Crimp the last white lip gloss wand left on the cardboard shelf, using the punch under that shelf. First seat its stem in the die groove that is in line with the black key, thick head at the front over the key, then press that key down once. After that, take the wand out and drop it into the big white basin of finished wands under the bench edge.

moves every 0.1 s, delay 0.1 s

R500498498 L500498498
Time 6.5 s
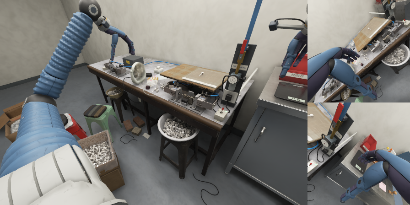C535 R626554369500600500570500571116t515473639i523611642m506611642r489611637e656536241 L454544432500600500430500429116t515527639i523389642m506389642r489389637e366574363

Li499500500m500502500
Li497500500m499521499r500512501
Li495500500m499554482r499550491
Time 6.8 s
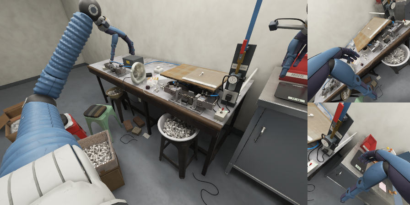C535 R626554369500600500570500571116t515473639i523611642m506611642r489611637e656536241 L454544432500600500430500429116t515527639i523389642m506390642r489389637e366574363

Li494500500m500566458r500571464
Li495500500m501546444r502558437
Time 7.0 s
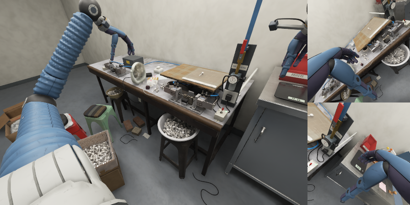C535 R626554369500600500570500571116t515473639i523611642m506611642r489611637e656536241 L454544432500600500430500429108t515527639i520389642m505419638r489412637e366574363

Lr502525448
Lm501504484
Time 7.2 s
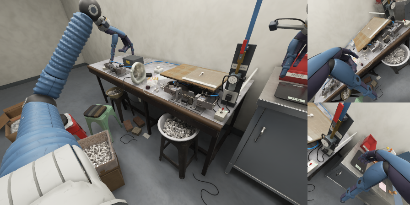C535 R626554369500600500570500571116t515473639i523611642m506611642r489611637e656536241 L454544432500600500430500429087t515527639i516389642m506462598r490464597e366574363

Lm501501496r501500493
hold
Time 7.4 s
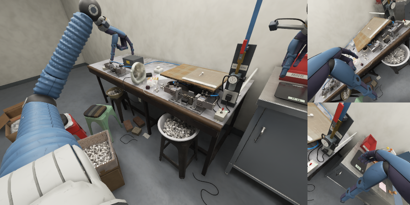C535 R626554369500600500570500571116t515473639i523611642m506611642r489611637e656536241 L454544432500600500430500429085t515527639i515389642m506465582r491469573e366574363

hold
Le503504502
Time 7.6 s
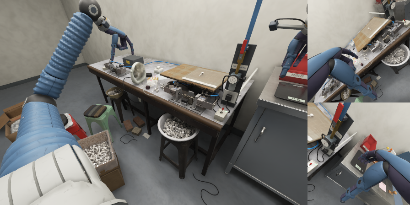C535 R626554369500600500570500571116t515473639i523611642m506611642r489611637e656536241 L454544432500600500430500429085t515527639i515389642m507466581r491469571e366574363

hold
Le506507504
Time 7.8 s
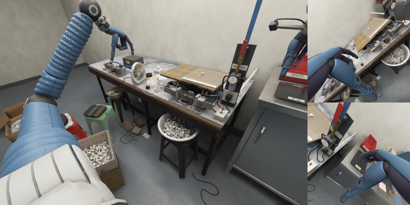C535 R626554369500600500570500571116t515473639i523611642m506611642r489611637e656536241 L454544432500600500430500429085t515527639i515389642m507466581r492469571e366574363

hold
L501502497501499500500t500497501i500503500
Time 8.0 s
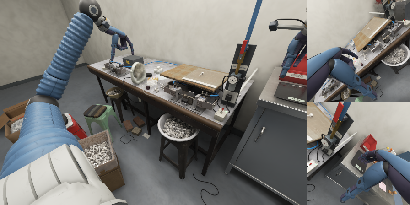C535 R626554369500600500570500571116t515473639i523611642m506611642r489611637e657536241 L454544432500600500430500429085t515527639i515389642m507466581r492469571e367576364

L501512494501497500500t500494502i500507500
L502524491502495501500t500491502i500509500
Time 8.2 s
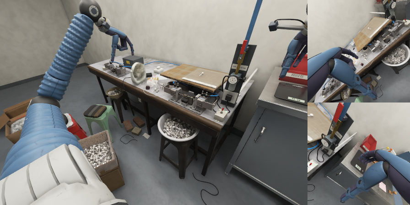C535 R626554369500600500570500571116t515473639i523611642m506611642r489611637e656536241 L454545431500600500430500428082t515526639i515391642m507466581r492469571e368577364

L504537488502492501500t500490501i500510500
L505545485502490501500t500491503i500510500
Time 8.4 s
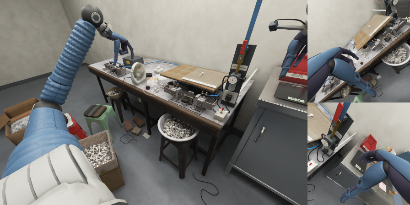C535 R626554369500600500570500571116t515473639i523611642m506611642r489611637e656536241 L455552430499600502434501425073t515520641i515398642m507466581r492469571e368583363

L506549484502489502500t500491502i500510500
L507551484502488502500t500489500i500510500e499539481
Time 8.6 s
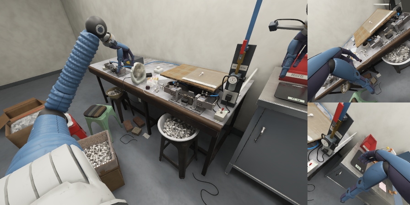C535 R626554369500600500570500571116t515473639i523611642m506611642r489611637e656536241 L456562427498600503440502420063t515513643i515405642m507466581r492469571e369592360

L509552484501487502500t500489498i500510500
L511553486500486502500t500500498i500510500
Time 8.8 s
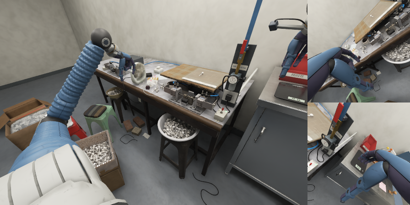C535 R626554369500600500570500571116t515473639i523611642m506611642r489611637e656536241 L457573424497600504447502415051t515505643i515412642m507466581r492469571e369601356

L515551489498486502500t500501500i500510500
L518548495496485501500t500495498i500510500
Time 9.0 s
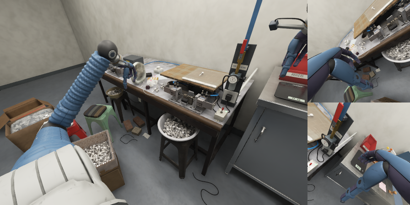C535 R626553369500600500570500571116t515473639i523611642m506611642r489611637e656536241 L459585421495600503456501410051t515508645i515418642m507466581r492469571e368607352

L523538504494485499500t500491499i500511500
L527528512493485497500t500493501i500506500e510493515
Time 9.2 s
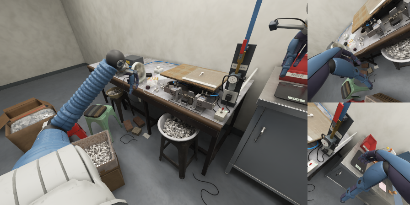C535 R626554369500600500570500571116t515473639i523611642m506611642r489611637e656536241 L463595421494600499467497406042t515503643i515425642m507466581r492469571e368610351

L533514522493486494500t500492501i500505500e516487524
L538503530495487491500t500491501i500504500
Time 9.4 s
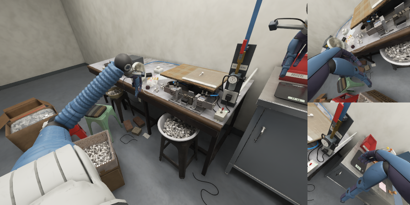C535 R626554369500600500570500571116t515473639i523611642m506611642r489611637e656536242 L470601424497600493477492403037t515499643i515430642m507465581r492469571e370608354

L538495533497488491500t499489501i500503500
L535492531499490491500t499497501i500501500
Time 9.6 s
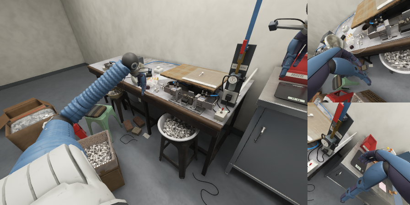C535 R626554369500600500570500571116t515473639i523611642m506611642r489611637e656536241 L479601430504599489486490402030t516494644i515433642m507465581r492469571e374604360

L533489529500491491500t499497501i500504499m500501498r500500498
L533489528501492492500t499498500i500501500m500502500r500500499e526493522
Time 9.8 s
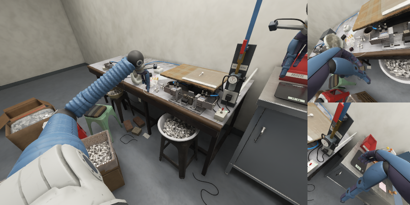C535 R626554369500600500570500571116t515473639i523611642m506611642r489611637e656536241 L486600437511599489492489401028t516492644i515433642m507464580r492469571e378598366

L534489528502492493500i500499500e532500522
L536489528503491493500t499497500r500500501
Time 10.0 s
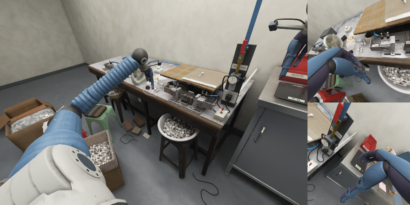C535 R626554369500600500571500571116t515473639i523611642m506611642r489611637e656536241 L493598443516598490498490401027t516491644i515435642m507465580r492469570e384597370

R500499499 L539490528504491494500t499496500m500501500
L543489528504490495500t499496500
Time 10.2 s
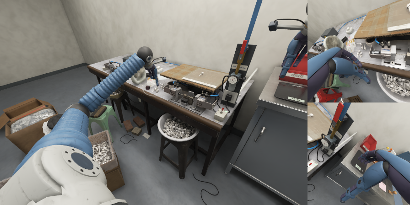C535 R626554369500600500571500571116t515473639i523611642m506611642r489611637e656536241 L501597450521597492504491400027t516491644i515433642m507465580r492469570e392598375

L545489528504489495500t499496500
L547490528504489496500t499495500
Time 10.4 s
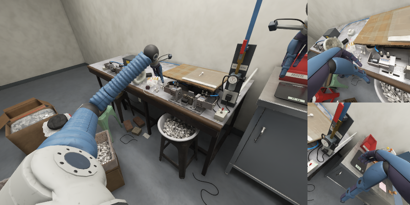C535 R626554369500600500570500571116t515473639i523611642m506611642r489611637e656536241 L511595456525597496511493401026t516489644i515433642m506464580r492469571e403602379

L548491527504488497500t499499500i500501500
L550492525504488499500t499496500i500504499m500502498r500499498
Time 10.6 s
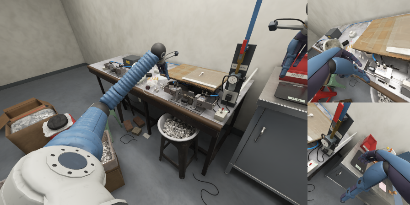C535 R626554369500600500571500571116t515473639i523611642m506611642r489611637e656536241 L521594462528596501519495402024t516488644i515433642m506464580r492469571e415604383

L551492524504488500500t499497500i500500501m500502500r499500500
L551493523504487500500i500501500r499500500
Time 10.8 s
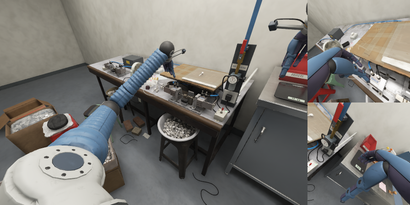C535 R626554369500600500571500571116t515473639i523611642m506611642r489611637e656536241 L531592468528596505528497404022t516487644i515435641m506464580r491468569e428605387

L552493522503486501500i500498500r500500501e565491510
L553494520502486502500t499498500i500499500e568486508
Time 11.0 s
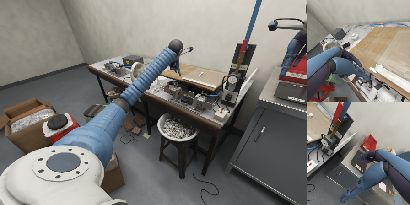C535 R626554369500600500570500571116t515473639i523611642m506611642r489611637e656535241 L542592474527596510537499407022t516487644i515435642m506465580r491468570e442604389

L553494519501486502500e571482505
L554494518500486502500e574478501
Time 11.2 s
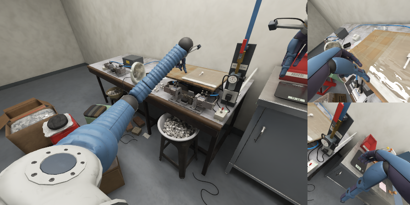C535 R625554369500600500570500571116t515473639i523611642m506611642r489611637e656535241 L553591478524596513546500411023t516486644i515433642m506465580r491468570e455600391

L554495517499486503500e576472498
L553496515499486504500
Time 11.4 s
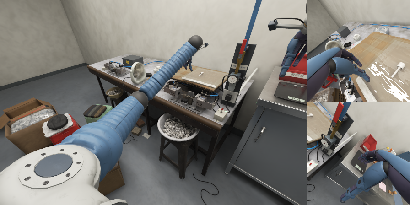C535 R625554369500600500570500571116t515473639i523611642m506611642r489611637e655535241 L564590482521597514555500417023t516486644i515433642m506465580r491468570e470596392

L551496514498487503500
L545495511498488503500
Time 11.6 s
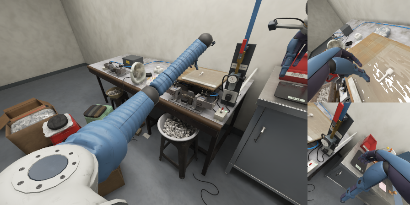C535 R625554369500600500570500571116t515473639i523611642m506611642r489611637e655535241 L574589486517597515563501423023t516486644i515433642m506465580r491468570e485589391

L537496508498490502500
L528497505499492502500
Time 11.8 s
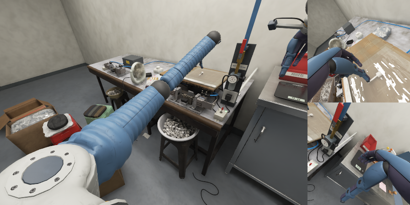C535 R625554369500600500570500571116t515473639i523611642m506611642r489611637e655535241 L583589488514598514569500428023t516486644i515433642m506465580r491468570e500580388

L521498503499494501500
L512499501
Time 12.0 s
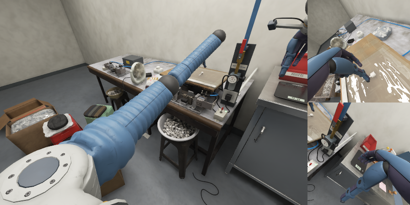C535 R625554369500600500571500571116t515473639i523611642m506611642r489611637e655535242 L589588490512598513573500432023t516486644i515433642m506465580r491468570e510572385

L504499499500499500500
hold
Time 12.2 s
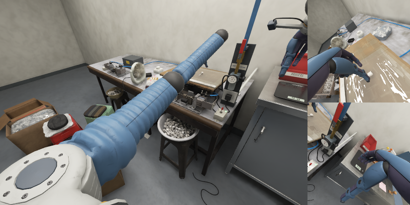C535 R625554369500600500571500571116t515473639i523611642m506611642r489611637e655535242 L591589490511598513574500433023t516486644i515433642m506465580r491468570e515567383

hold
R500498498
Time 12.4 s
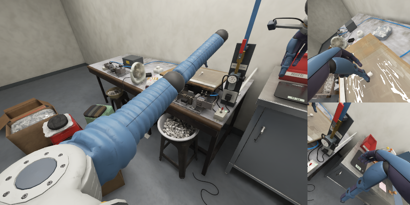C535 R625554369500600500570500571116t515473639i523611642m506611642r489611637e655535242 L591589490511598513575500433023t516486644i515433642m506465580r491468570e516567382

hold
L500501498
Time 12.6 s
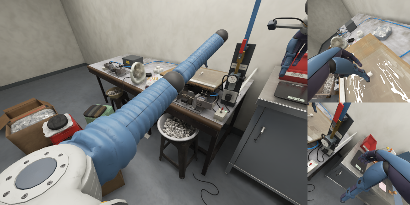C535 R625554369500600500570500571116t515473639i523611642m506611642r489611637e655535242 L591589490511598513575500433023t516486644i515433642m506465580r491468570e516567382

L499507499
L499515500
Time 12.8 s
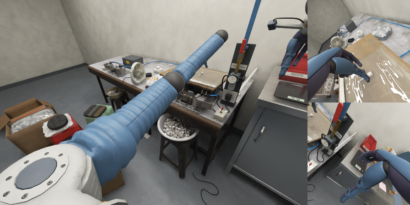C535 R625554369500600500570500571116t515473639i523611642m506611642r489611637e655535242 L591590491511598513575500433023t516486644i515433642m506465580r491468570e516567382

L499520500
L499521500
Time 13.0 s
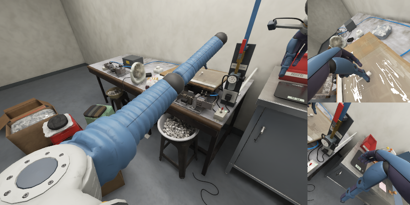C535 R625554369500600500570500571116t515473639i523611642m506611642r489611637e655535242 L591594491511598513574500433023t516486644i515433642m506465580r491468570e516569382

L499519500
L500514499
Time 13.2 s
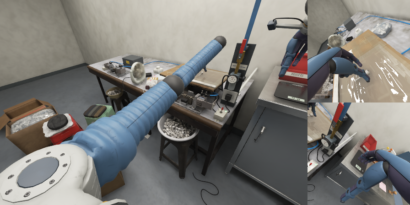C535 R625554369500600500570500571116t515473639i523611642m506611642r489611637e655535242 L591599492511599513574500433023t516486644i515433642m506465580r491468570e516572382

L500510498
L500506497
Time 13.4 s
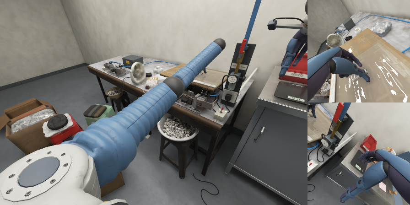C535 R625554369500600500570500571116t515473639i523611642m506611642r489611637e655535241 L591602492511598513574500433023t516486644i515433642m506465580r491468570e516573382

L499502498
L499499498
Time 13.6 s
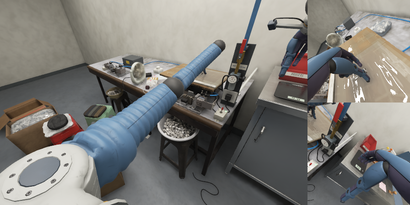C535 R625554369500600500570500571116t515473639i523611642m506611642r489611637e655535242 L591603492511598513574500433023t516486644i515433642m506465580r491468570e516574382

hold
Lt499497500i500503500
Lt499495500i500505500
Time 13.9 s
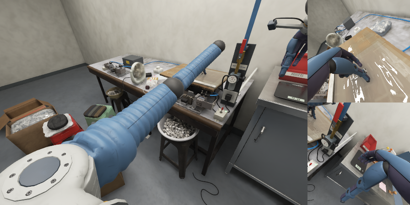C535 R625554369500600500570500571116t515473639i523611642m506611642r489611637e655535242 L591604492511598513574500433023t516486644i515433642m506465580r491468570e516575382

Li500505500
Lt498495500i500505500
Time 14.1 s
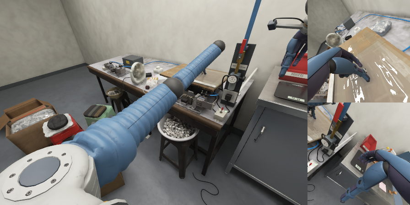C535 R625554369500600500570500571116t515473639i523611642m506611642r489611637e655535242 L591604492511598513574500433020t516485644i515436642m506465580r491468570e516575382

Lt498495500i500505500
Lt499495500i500506500
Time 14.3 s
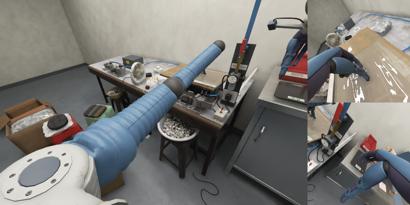C535 R625554369500600500570500571116t515473639i523611642m506611642r489611637e655535242 L591604492511598513574500433016t516483644i515439642m506465580r491468570e516574382

Lt499495500i500506500
Lt499495500i500506500
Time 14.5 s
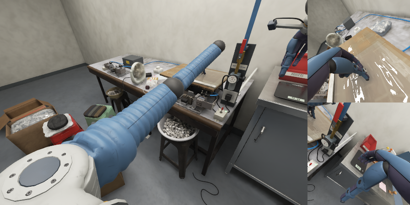C535 R625554369500600500570500571116t515473639i523611642m506611642r489611637e655535242 L591604492511598513574500433013t516481644i515442643m506465580r491468570e516574382

Lt499495500i500506500
Lt499495500i500506500
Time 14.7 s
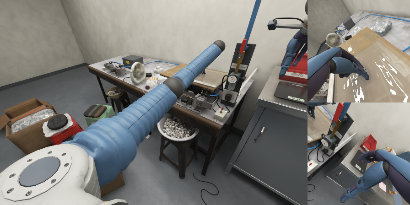C535 R625554369500600500570500571116t515473639i523611642m506611642r489611637e655535242 L591604492511598513574500433009t516479645i515446643m506465580r491468570e516574382

Lt498498500i500503498
Lt499494500i501507496m500501498r500500498
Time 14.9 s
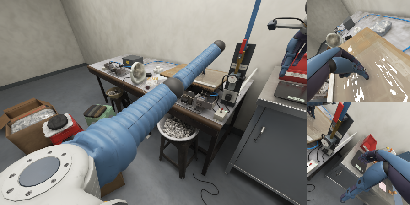C535 R625554369500600500570500571116t515473639i523611642m506611642r489611637e655535242 L591604492511598513574500433008t516479645i515447644m506465580r491468570e516574382

Lt499491500i501508496m500500496r500500496
Li501507497
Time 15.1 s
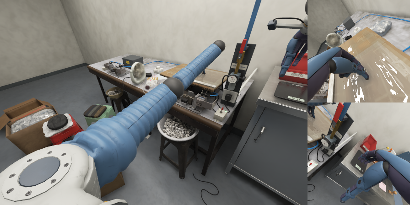C535 R625554369500600500570500571116t515473639i523611642m506611642r489611637e655535242 L591604492511598513574500433008t516479645i515449642m506465580r491468570e516574382

Lt499491500m500500496r500499496
Lm500500496r500499496
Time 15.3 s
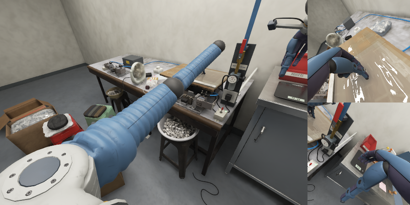C535 R625554369500600500570500571116t515473639i523611642m506611642r489611637e655535242 L591604492511598513574500433007t516478644i515449642m506464578r491468567e516574382

hold
Li501508497m501500496r500499497
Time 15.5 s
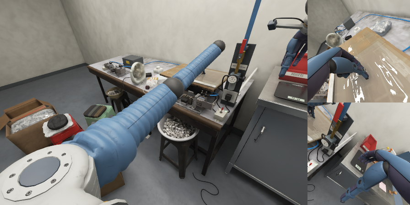C535 R625554369500600500570500571116t515473639i523611642m506611642r489611637e655535242 L591604492511598513574500433007t516478644i515448642m506463576r491467564e516574382

hold
L499492497500502500500m500500496r500499497
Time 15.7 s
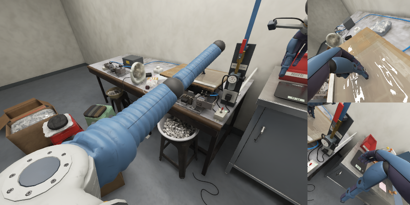C535 R625554369500600500570500571116t515473639i523611642m506611642r489611637e655535242 L591604492511598513574500433007t516477644i515448642m506463575r491467562e516574382

L499482497500505500500
L497477495500509500500m500500496r500499497
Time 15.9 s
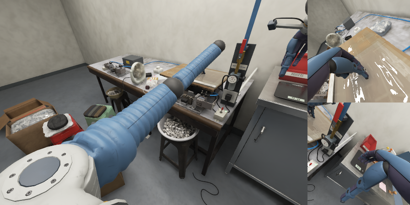C535 R625554369500600500570500571116t515473639i523611642m506611642r489611637e655535242 L591603492511599513574500432007t516477644i515448642m506463575r491466561e515575382

L493479492500513500500
L489487488500516500500m500500496r500498499
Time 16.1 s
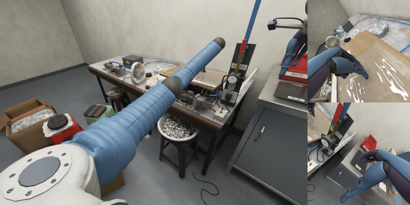C535 R625554369500600500570500571116t515473639i523611642m506611642r489611637e655535242 L591598491512598512570500428007t516477644i515448642m506463573r491466559e513575383

L487493485500519500500
L487497483499520500500
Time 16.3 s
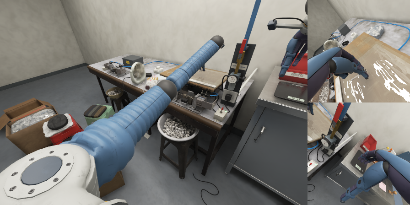C535 R625554369500600500570500571116t515473639i523611642m506611642r489611637e655535242 L589596489513599511561501421007t516477644i515448642m506463572r491465558e506580385

L487498483499520499500m501500496
L487498483500520499500
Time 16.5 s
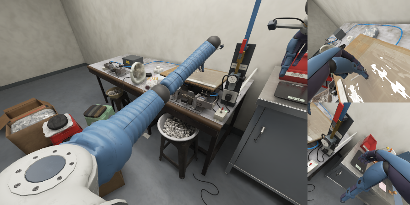C535 R625554369500600500570500571116t515473639i523611642m506611642r489611637e655535241 L586596486515599509549500413007t516477644i515448642m506463571r491464558e498586387

L486498483500519500500
L487497484500519500500
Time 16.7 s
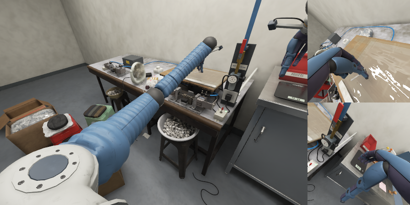C535 R625554369500600500570500571116t515473639i523611642m506611642r489611637e655535241 L583596482516598506535500406007t516477644i515448642m507463570r491464558e490592388

L487498484499520500500
L486498484499520500500e472511502
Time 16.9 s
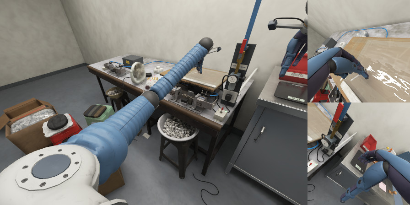C535 R625554369500600500570500571116t515473639i523611642m506611642r489611637e655535241 L581595479517599504522501402007t516477644i515448642m507463570r491464558e484595389

L486498483499519500500e472509502
L487498483500519499500
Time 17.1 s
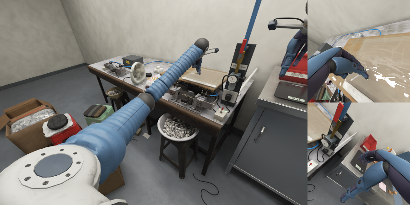C535 R625554369500600500570500571116t515473639i523611642m506611642r489611637e655535241 L578596476517599501507500400007t516477644i515448642m507463570r491464558e477598390

L488498483500520499500
L487498484499520500500
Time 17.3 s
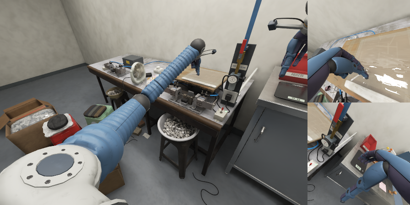C535 R625554369500600500570500571116t515473639i523611642m506611642r489611637e655535241 L575596472517599499493500400007t516477644i515448642m507463570r491464558e471600390

L487497484499519500500
L487497484500519500500
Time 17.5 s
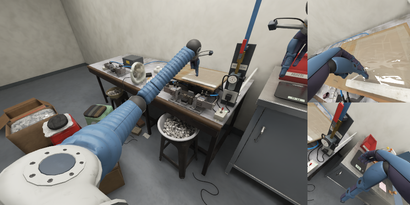C535 R625554369500600500570500571116t515473639i523611642m506611642r489611637e655535241 L572596469517599497479500402007t516477644i515448642m507463570r491464558e465602390

L487498484500520500500
L488498483499520500500
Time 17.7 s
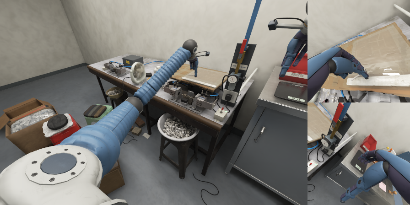C535 R625554369500600500570500571116t515473639i523611642m506611642r489611637e655535241 L570596466516599495466500406007t516477644i515448642m507463570r491464558e460603390

L487498483499519500500
L487498483499519500500
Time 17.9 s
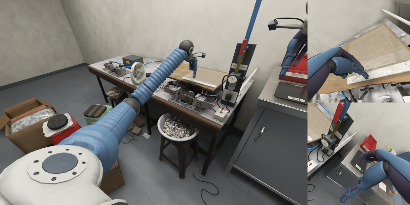C535 R625554369500600500570500571116t515473639i523611642m506611642r489611637e655535241 L567596462515599492452500412007t516477644i515448642m507463570r491464558e456604390

L487497484500520499500
L488498484500520499500
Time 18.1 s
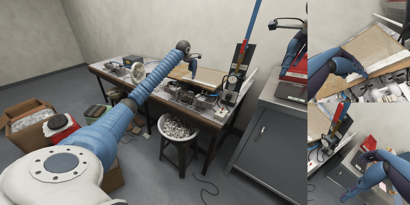C535 R625554369500600500570500571116t515473639i523611642m506611642r489611637e655535241 L564596459513599490440500420007t516477644i515448642m507463570r491464558e452605389

L488498483499520500500
L487498483499519500500
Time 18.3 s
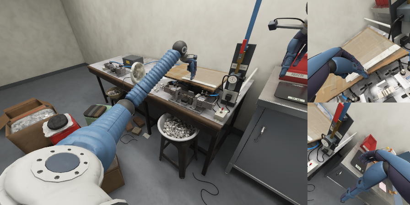C535 R625554369500600500570500571116t515473639i523611642m506611642r489611637e656535241 L562596455512599488429501430007t516477644i515448642m507463570r491464558e449606389

L487498483500519500500
L488498483500520500500
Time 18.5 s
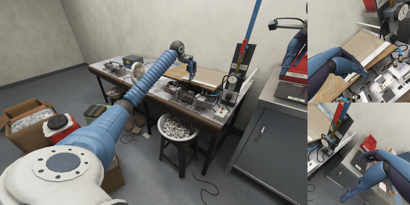C535 R625554369500600500570500571116t515473639i523611642m506611642r489611637e656535241 L559596452510599486420500440007t516477644i515448642m507463570r491464558e446606389

L488497484500520500500
L488498484499519500500
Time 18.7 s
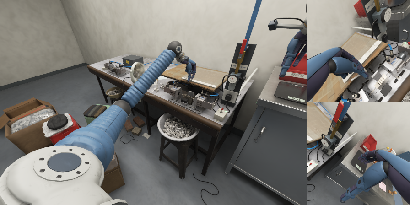C535 R625554369500600500570500571116t515473639i523611642m506611642r489611637e656535241 L556596449508599485412501453007t516477644i515448642m507463570r491464558e444606388

L487498483499519501500
L488498483499520500500
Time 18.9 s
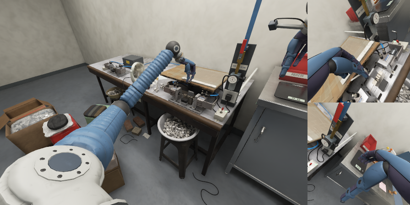C535 R625554369500600500570500571116t515473639i523611642m506611642r489611637e656535241 L553596445506599484406500466007t516477644i515448642m507463570r491464558e442607388

L488498483500520500500
L488498483500519500500
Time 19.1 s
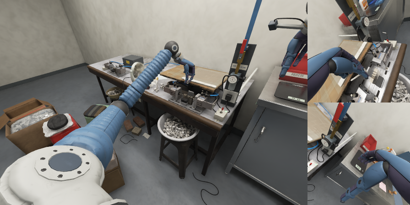C535 R625554369500600500570500571116t515473639i523611642m506611642r489611637e656535241 L551596442504599483402500480007t516477644i515448642m507463570r491464558e441607388

L489499484500519500500
L490503486499520501500
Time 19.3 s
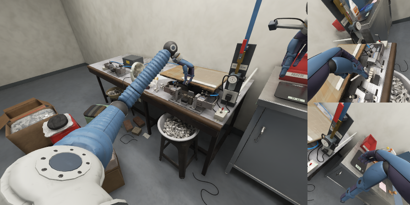C535 R625554369500600500570500571116t515473639i523611642m506611642r489611637e656535241 L548596439501599483400500494007t516477644i515448642m507463570r491464558e440607388

L493507489499520501500
L496511493500519500500
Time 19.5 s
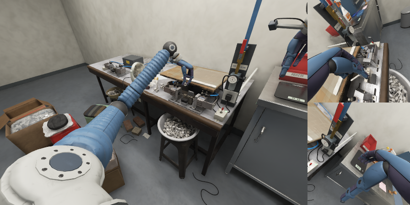C535 R626554369500600500570500571116t515473639i523611642m506611642r489611637e656535241 L546597436499599483400500508007t516477644i515448642m507463570r491464558e440607388

L499516496500519500500
L501520498500520500500e509498502
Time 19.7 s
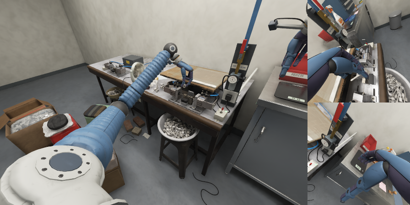C535 R626554369500600500570500571116t515473639i523611642m506611642r489611637e656535241 L544599435496599483403500522007t516477644i515448642m507463569r491464558e441607388

L502522499500520500500e505491504
L502522500500519501500e505489505
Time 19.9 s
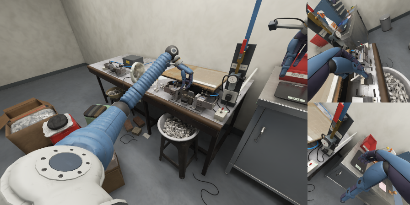C535 R625554369500600500570500571116t515473639i523611642m506611642r489611637e656535241 L545604434494599484407500536007t516477644i515448642m507463569r491464558e442607388

L502521500500518500500e507490505
L502520500500516500500e507490505
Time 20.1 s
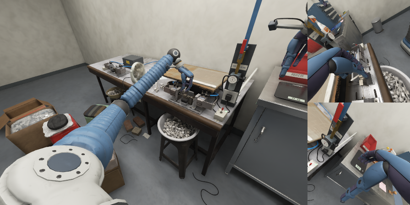C535 R625554369500600500570500571116t515473639i523611642m506611642r489611637e656535241 L545609435491598485413500549007t516477644i515448642m507463569r491464558e442605389

L502516500500514500500e505488505
L501512499500511500500e506490504
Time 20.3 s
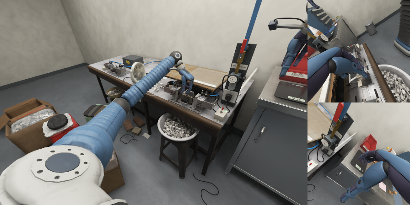C535 R625554369500600500570500571116t515473639i523611642m506611642r489611637e656535241 L545614435490598486420500560007t516477644i515448642m507463569r491464558e443603390

L500509499500509500500e508496502
L501505499500506500500t500493500i501507497m500500497
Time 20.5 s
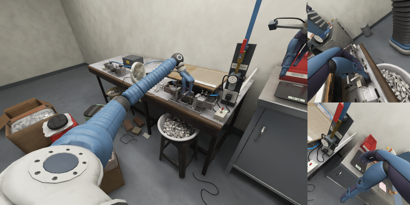C535 R625554369500600500570500571116t515473639i523611642m506611642r489611637e656535241 L545617435488598487425500566007t516477644i515448642m507463569r491464558e443600391

L501502499
hold
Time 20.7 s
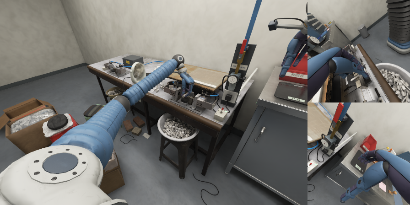C535 R625554369500600500570500571116t515473639i523611642m506611642r489611637e656535241 L546619435488598487429500570007t516477644i515448642m507462569r491464558e444600391

L499497499501500500500
hold
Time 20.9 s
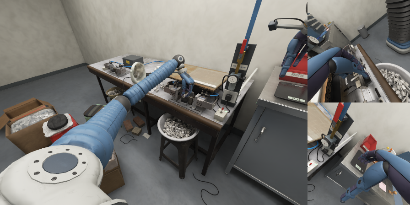C535 R625554369500600500570500571116t515473639i523611642m506611642r489611637e656535241 L546619435488598487429500570007t517477644i515448642m507462568r491464558e445600391

hold
hold
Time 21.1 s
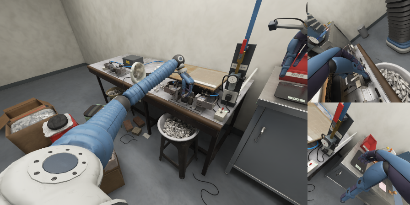C535 R625554369500600500570500571116t515473639i523611642m506611642r489611637e656535241 L545619435488598488429500570007t517477644i515448642m507462568r491464558e444600391

hold
L500497498
L500496497
hold
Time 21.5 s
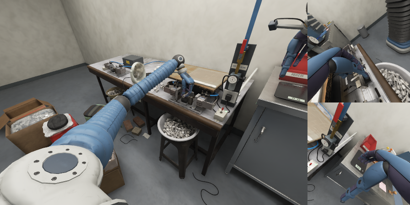C535 R625554369500600500570500571116t515473639i523611642m506611642r489611637e656535241 L545619435488598488429500570007t517477644i515448642m507462568r491464558e444600391

hold
hold
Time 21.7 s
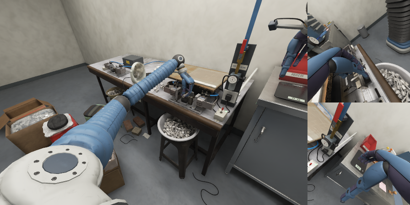C535 R625554369500600500570500571116t515473639i523611642m506611642r489611637e656535241 L545619435488598488429500570007t517477644i515448642m507462568r491464558e444600391

L501501500
L502504501500501500500
L502506501
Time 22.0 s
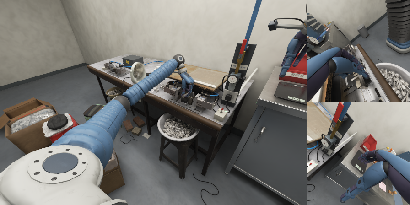C535 R625554369500600500570500571116t515473639i523611642m506611642r489611637e656535241 L546619435488598488429500570007t517477644i515448642m507462568r491464558e444600391

L502507501501501499500
L502506500
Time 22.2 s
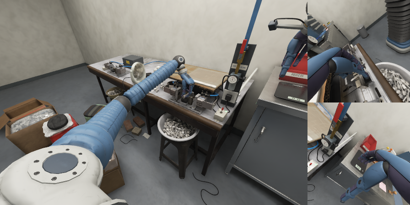C535 R625554369500600500570500571116t515473639i523611642m506611642r489611637e656535241 L546621436488598488430500571007t517477644i515448642m507462568r491464558e445601391

L502504499
L501503499
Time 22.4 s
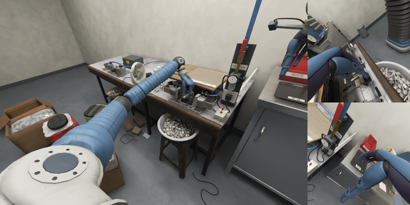C535 R625554369500600500570500571116t515473639i523611642m506611642r489611637e656535241 L546623436488599489430500571007t517477644i515448642m507462568r491464558e445601390

L501502499t499495500i500505498
L500500499t500498500i500502499m500500499
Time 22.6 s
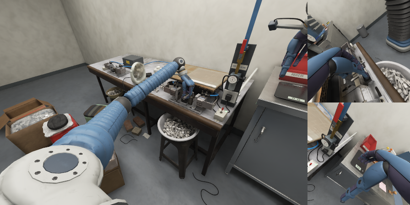C535 R625554369500600500570500571116t515473639i523611642m506611642r489611637e656535241 L547624436488599489430500571007t517477644i515448642m507462568r491464558e445602390

L500499499t500501500i501500500m500500499
Li501500500m500500499
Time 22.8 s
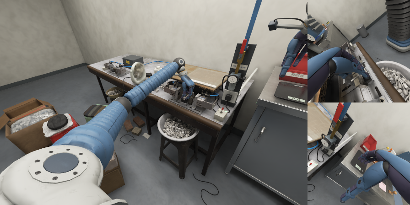C535 R625554369500600500570500571116t515473639i523611642m506611642r489611637e656535241 L547625436488599489430500571008t517477644i515447642m507462568r491464558e446602390

Lt499501500i500499500m500500499
Lt500501500m500500499
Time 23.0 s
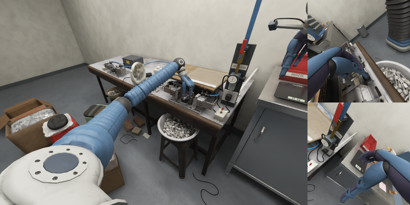C535 R625554369500600500570500571116t515473639i523611642m506611642r489611637e656535241 L547625437488599489430500571009t517478645i516446643m506462568r491464558e446602390

Lt500504500i500497500m501500500
Lm501500500
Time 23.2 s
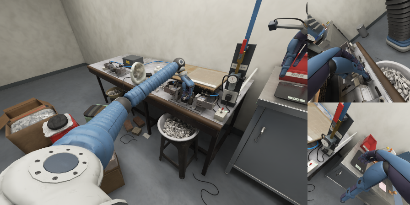C535 R625554369500600500570500571116t515473639i523611642m506611642r489611637e656535241 L547625437488599489430500571010t517479645i516445643m506462568r491464558e446602390

Lt498501500i500495500m500503504r500503505
Lm500500505r500504508
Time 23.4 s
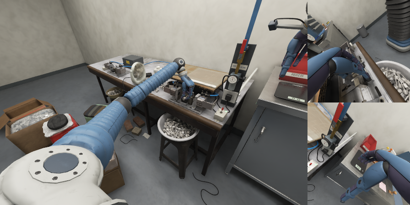C535 R625554369500600500570500571116t515473639i523611642m506611642r489611637e656535241 L547625437488599489430500571013t518481645i516443643m507463569r491464558e446602390

Lt497498500m500502508r500504508
Lt498497500r500502506
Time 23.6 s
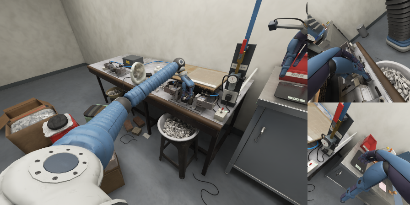C535 R625554369500600500570500571116t515473639i523611642m506611642r489611637e656535241 L547625437488599489430500571014t517481645i516440643m507464571r491467563e446602390

Lm500501504r500500504
Lm500500503r500500503
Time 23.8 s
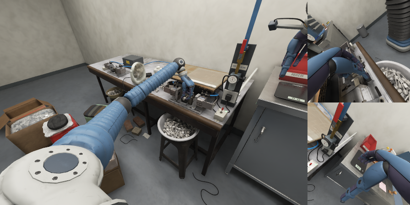C535 R625554369500600500570500571116t515473639i523611642m506611642r489611637e656535241 L547625437488599489430500571014t517481645i516440643m507464574r491469568e446602390

hold
Lm500500503
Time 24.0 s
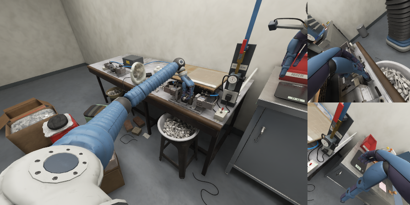C535 R625554369500600500570500571116t515473639i523611642m506611642r489611637e656535241 L547625437488599489430500571013t517479645i516440643m506464575r491469570e446602390

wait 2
L500499499
L499501499t498499500
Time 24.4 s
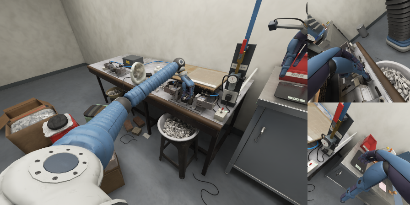C535 R625554369500600500570500571116t515473639i523611642m506611642r489611637e656535241 L547625437488599489430500571013t517479645i516440643m506463575r491469570e446602390

L499502499
L500502499
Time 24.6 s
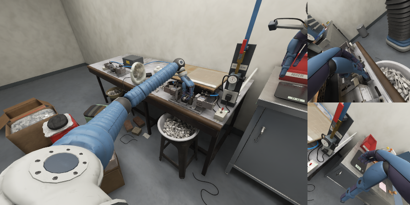C535 R625554369500600500570500571116t515473639i523611642m506611642r489611637e656535241 L547626437488599489430500571012t516479645i516440643m506463575r491469570e445602390

L500502498
L500502498t498499500
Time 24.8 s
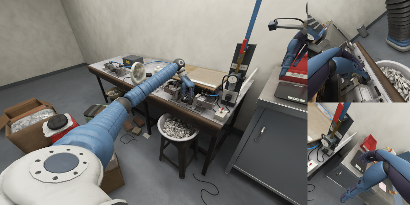C535 R625554369500600500570500571116t515473639i523611642m506611642r489611637e656535241 L547626437488599489430500571012t516479645i516440643m506463575r491469570e445603390

L500501499i499499500
Lt497498499
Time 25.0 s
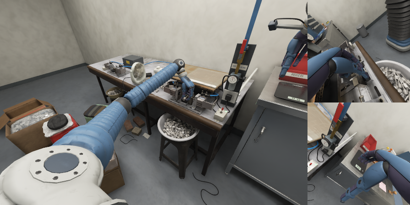C535 R625554369500600500570500571116t515473639i523611642m506611642r489611637e656535241 L547627437488599489430500571013t516479645i516440643m506463575r491469570e445603390

Lt497497499
Li500499500
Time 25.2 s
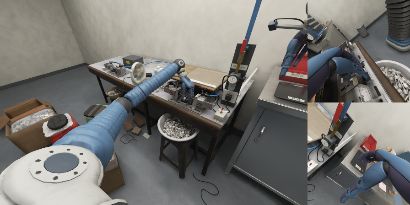C535 R625554369500600500570500571116t515473639i523611642m506611642r489611637e656535241 L547627437488599489430500571012t516479644i515439642m506463576r491469570e446603390

hold
Lt497498500
Lt496498500
L500498498
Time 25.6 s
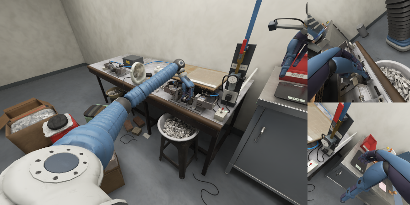C535 R626554369500600500570500571116t515473639i523611642m506611642r489611637e656535241 L547627437488599489430500571012t516478644i515439642m506463576r491469570e446603390

L500495498i499500500
L500494499
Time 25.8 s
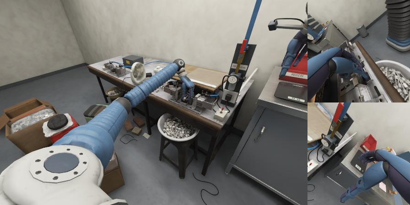C535 R626554369500600500570500571116t515473639i523611642m506611642r489611637e656535241 L547626437488599489430500571012t515478644i515439642m506463576r491469570e445603390

L500494499i500501500
Lt496498499
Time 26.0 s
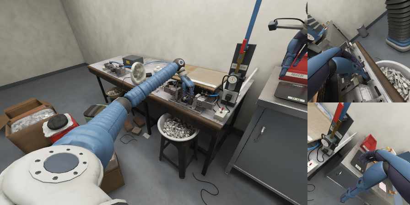C535 R626554369500600500570500571116t515473639i523611642m506611642r489611637e656535241 L547626437488599489430500571012t515478645i514439642m506463576r491469570e445602390

Lt499500500
Lt500499500i500502500m500503505
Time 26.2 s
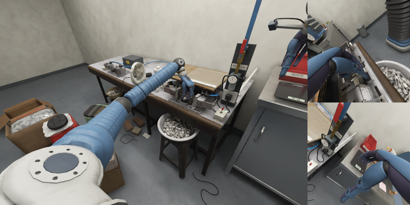C535 R625554369500600500570500571116t515473639i523611642m506611642r489611637e656535241 L547625437488599489430500571011t514477644i515439642m506463575r491469570e445602390

Lt500495500i500505500
Lt500495500i500506500
Li500506500
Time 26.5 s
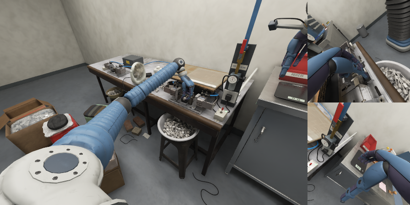C535 R625554369500600500570500571116t515473639i523611642m506611642r489611637e656535241 L547625437488599489430500571009t516477645i515441643m506465578r491469570e445602390

Lt499500500i500506500
Lt499497500i500504498m501500501
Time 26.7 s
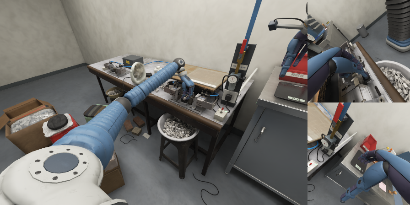C535 R625554369500600500570500571116t515473639i523611642m506611642r489611637e656535241 L547625437488599489430500571006t516475645i515444643m506466578r491469570e445602390

Lt499492500i501507496m501500498r500499497
Lt499490500m501500496r500500496
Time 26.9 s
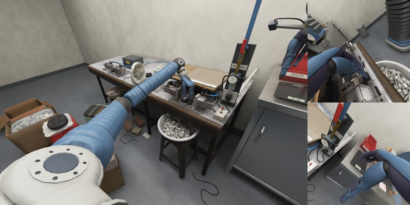C535 R625554369500600500570500571116t515473639i523611642m506611642r489611637e656535241 L547625437488599489430500571006t516476645i515445643m506466579r491469570e445602390

Li501507498r500500496
Lm500500496r500499496
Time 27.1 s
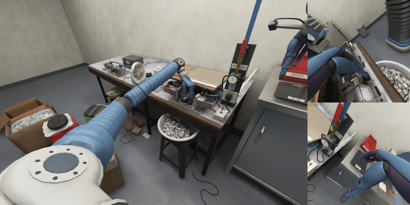C535 R625554369500600500570500571116t515473639i523611642m506611642r489611637e656535241 L547625437488599489430500571004t516475645i515446642m506465577r491468568e445602390

Lm500500496r500499496
Lr500499497
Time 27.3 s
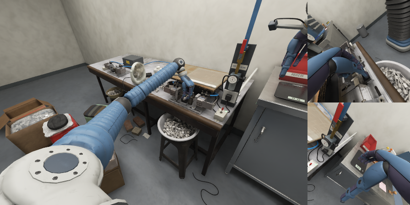C535 R625554369500600500570500571116t515473639i523611642m506611642r489611637e656535241 L547625437488599489430500571004t516474645i515445642m506465576r491468565e445602390

Lm501500496r500499497
L500496498
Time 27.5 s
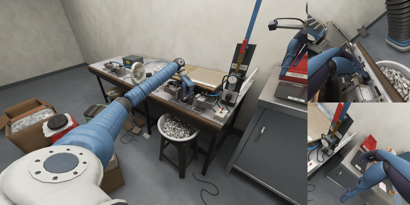C535 R625554369500600500570500571116t515473639i523611642m506611642r489611637e656535241 L547625437488599489430500571004t516474645i515445642m506465575r491467563e445602390

L497487496r500499497
L493479492502500498500
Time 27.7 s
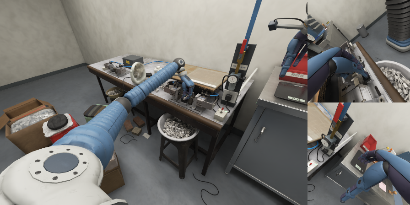C535 R625554369500600500570500571116t515473639i523611642m506611642r489611637e656535241 L547625437488599489430500571004t516474645i515445643m506465574r491466561e445602390

L482482484506500494500m500500496r500499498
L470492475510500490500
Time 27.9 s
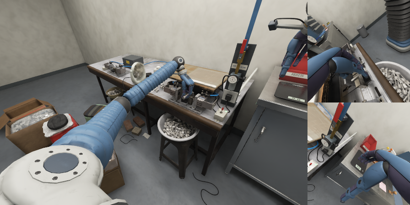C535 R625554369500600500570500571116t515473639i523611642m506611642r489611637e655535241 L545621435489599490430500571004t516474645i515445643m506465574r491466559e443601390

L463499469513500487500r500498499e427504483
R499498499 L461502467513500486500e421499478
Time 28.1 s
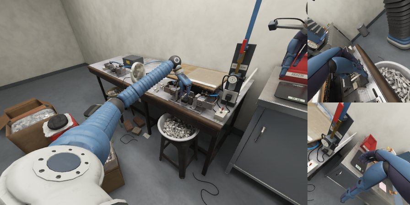C535 R625554369500600500570500571116t515473639i523611642m506611642r489611637e655535241 L540620431496600497430500571004t516474645i515445643m506465573r491465558e431603388

L463505469513500487500m501500496e421488476
R501499499 L467509472512500487500e423471477
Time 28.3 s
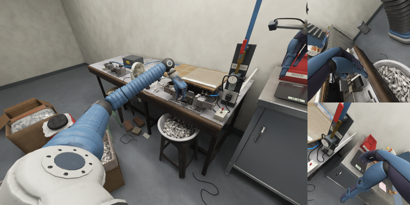C535 R626554369500600500571500571116t515473639i523611642m506611642r489611637e656535241 L533620425506600507430499571004t516474645i515445643m506465573r491464558e414602384

L473515477512500488500e431459478
L477522482511500488500e442461478
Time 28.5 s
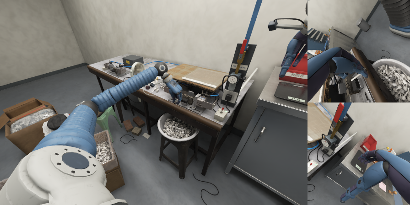C535 R626554369500600500570500571116t515473639i523611642m506611642r489611637e656535241 L526622420515597516430499571004t516474645i515445643m506465573r491464558e398596379

R500498498 L481530487511500488500
L485542492512501487500
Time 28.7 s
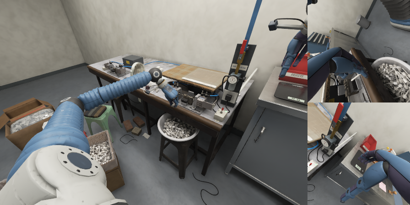C535 R626553369500600500570500571116t515473639i523611642m506611642r489611637e656535241 L522627417523594525430499571004t516474645i515445643m507465572r491464558e385587375

L489549497513501487500
L493554499512500488500
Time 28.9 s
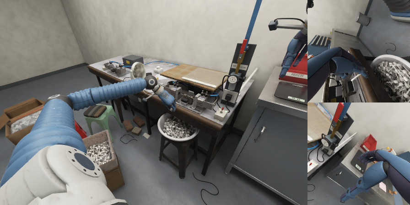C535 R626554369500600500570500571116t515473639i523611642m506611642r489611637e656536242 L519635416532589532430499571004t516474645i515445643m507465572r491464558e376580370

L496556502511500489500
L500556506509500492500
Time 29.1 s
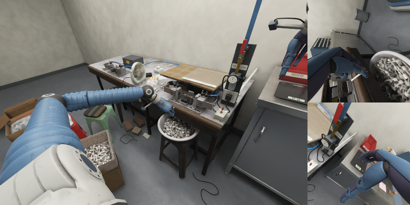C535 R626553369500600500570500571116t515473639i523611642m506611642r489611637e656535242 L518646416540583540430499571004t516474645i515445643m507465572r491464558e373578368

L504553509506500494500e508545493
L508549510503500497500e515550495
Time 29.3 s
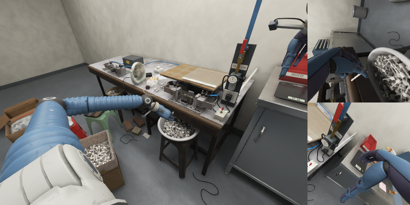C535 R626554369500600500570500571116t515473639i523611642m506611642r489611637e656536242 L518658418545577545430499571004t516474645i515445643m507465572r491464558e372583366

L510544511
L510537510
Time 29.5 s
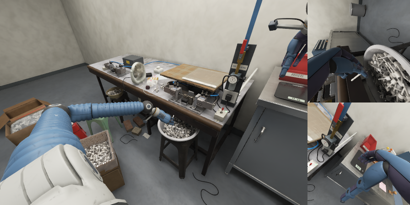C535 R626554369500600500570500571116t515473639i523611642m506611642r489611637e656536241 L520669420547575547430499571004t516474645i515445643m507465572r491464558e375593365

L508530508
R500498498 L505522506
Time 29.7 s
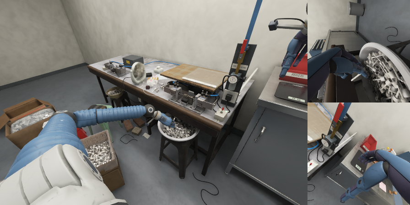C535 R626554369500600500570500571116t515473639i523611642m506611642r489611637e656536241 L522678423547575547430499572004t516474645i515445643m507465572r491464558e378602364

L504514504
L502505502
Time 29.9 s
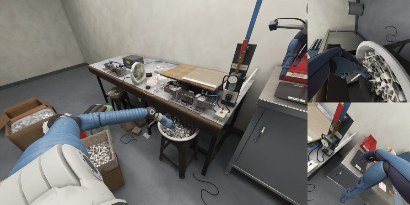C535 R626554369500600500571500571116t515473639i523611642m506611642r489611637e656535241 L523684424547575547430499572004t516474645i515445643m507465572r491464558e381608363

hold
L500498499
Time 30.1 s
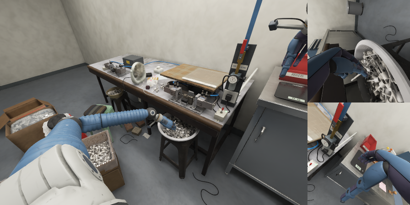C535 R626554369500600500571500571116t515473639i523611642m506611642r489611637e656535241 L524685425547575547430499571004t516474645i515445643m507465572r491464558e382609363

hold
Lt499495500i500504498m500500498
L500499499t500499500i500501500m500500499
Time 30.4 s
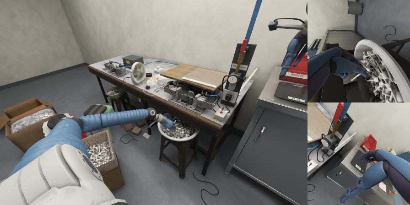C535 R626554369500600500570500571116t515473639i523611642m506611642r489611637e656536241 L524685425547575547430499571004t516474645i515445643m507465572r491464558e382610363

Lt500501500i500499500m500500499
L500498499
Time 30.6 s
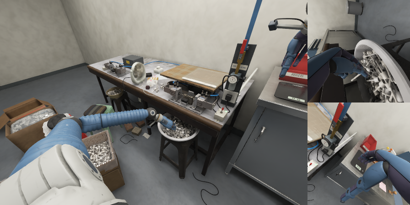C535 R626554369500600500570500571116t515473639i523611642m506611642r489611637e656536241 L524686425547575547430499571005t516474645i515445643m506465573r491464558e382610363

L500496499t499501500i500499500m500500499
Lt499502500
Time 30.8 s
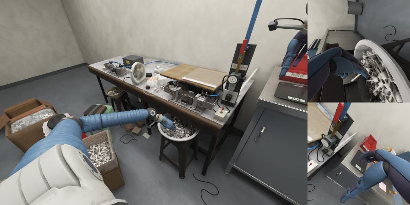C535 R626554369500600500570500571116t515473639i523611642m506611642r489611637e656536241 L524686425547575547430499571006t517475645i515444643m506465573r491464558e382610363

L497494497t499505500i500496500
L492488492t499508500i500491500m500500502r500503505
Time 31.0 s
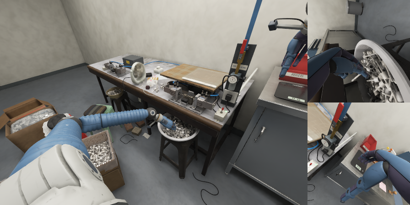C535 R626554369500600500570500571116t515473639i523611642m506611642r489611637e656536241 L524685425547575547430499571007t517476645i515443643m506465573r491464558e382609363

L487479486501500499500t499511499i500489499m500500503r500502506
L482470481t499512499i500489499r500502507e478462500
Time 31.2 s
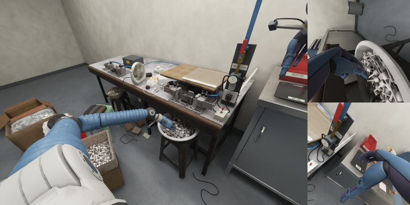C535 R626554369500600500570500571116t515473639i523611642m506611642r489611637e656535241 L522684423547575547430499571013t517480645i515439643m506465573r491465559e380607363

L478464477t499512499i500490500m501500503r500502506
L476456477t499512499i500490500r500502505
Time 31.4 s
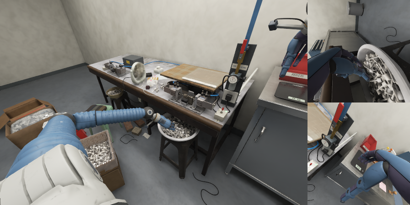C535 R626554369500600500570500571116t515473639i523611642m506611642r489611637e656536241 L519678420547574548430499571023t516486644i515431642m506465575r491466564e375599363

L478455477500500500500t499511498i500490500m500500503r500501504
L482455480t499508499i500492500m500500503
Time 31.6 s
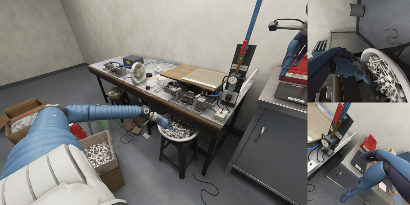C535 R626554369500600500571500571116t515473639i523611642m506611642r489611637e656536241 L514670415547574548430499571035t516494644i515424642m507465577r491468568e370585364

L486459483t499504499e501418510
Re498501505 L488463486e504430505
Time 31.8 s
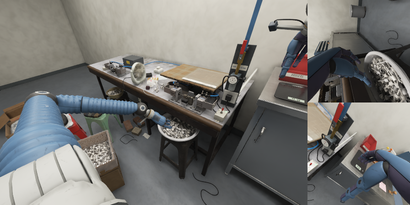C535 R626554369500600500571500571116t515473639i523611642m506611642r489611637e656536241 L510661411547574548430499571044t516500643i515418642m506465579r491468570e368567365

L489467489
L490474491
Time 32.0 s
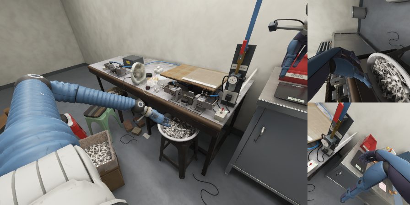C535 R626554369500600500571500571116t515473639i523611642m506611642r489611637e656536241 L508653408547574548430498571046t515502642i515417642m507465580r491468570e369549367

L493482493m500501501
R500498498 L496490496
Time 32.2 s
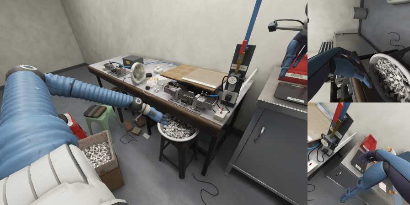C535 R626554369500600500570500571116t515473639i523611642m506611642r489611637e656536242 L505648407547574548430499571046t515501642i515416642m507465580r491468570e368542365

hold
hold
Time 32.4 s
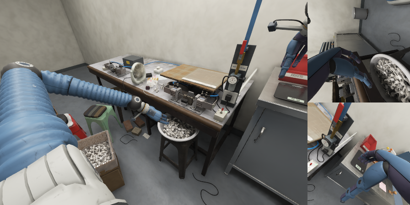C535 R626554369500600500570500571116t515473639i523611642m506611642r489611637e656536242 L505646406547574548430499571045t515501642i515416642m507466580r491468570e368539365

hold
R500498498
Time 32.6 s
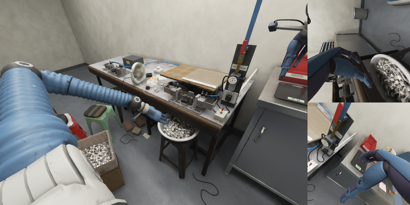C535 R626554369500600500570500571116t515473639i523611642m506611642r489611637e656536241 L505646406547574548430499571045t515501642i515416642m507466580r491468570e368539364

hold
hold
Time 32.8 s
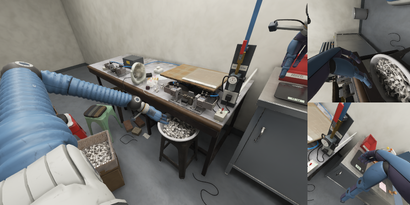C535 R626554369500600500570500571116t515473639i523611642m506611642r489611637e656536241 L505646406547574548430499571045t515501642i515416642m507466580r491468570e368539365

hold
hold
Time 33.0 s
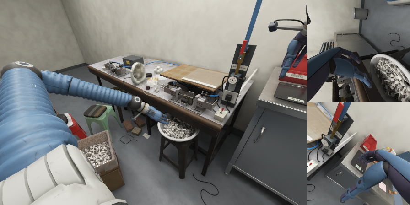C535 R626554369500600500570500571116t515473639i523611642m506611642r489611637e656536241 L505646406547574548430499571045t515501642i515416642m507466580r491468570e368539365

hold
hold
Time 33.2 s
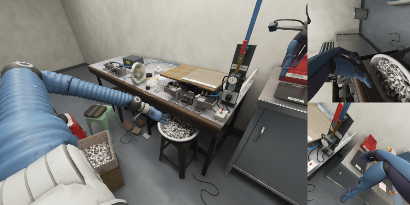C535 R626554369500600500571500571116t515473639i523611642m506611642r489611637e656536241 L505646406547574548430499571045t515501642i515416642m507466580r491468570e368539365

done
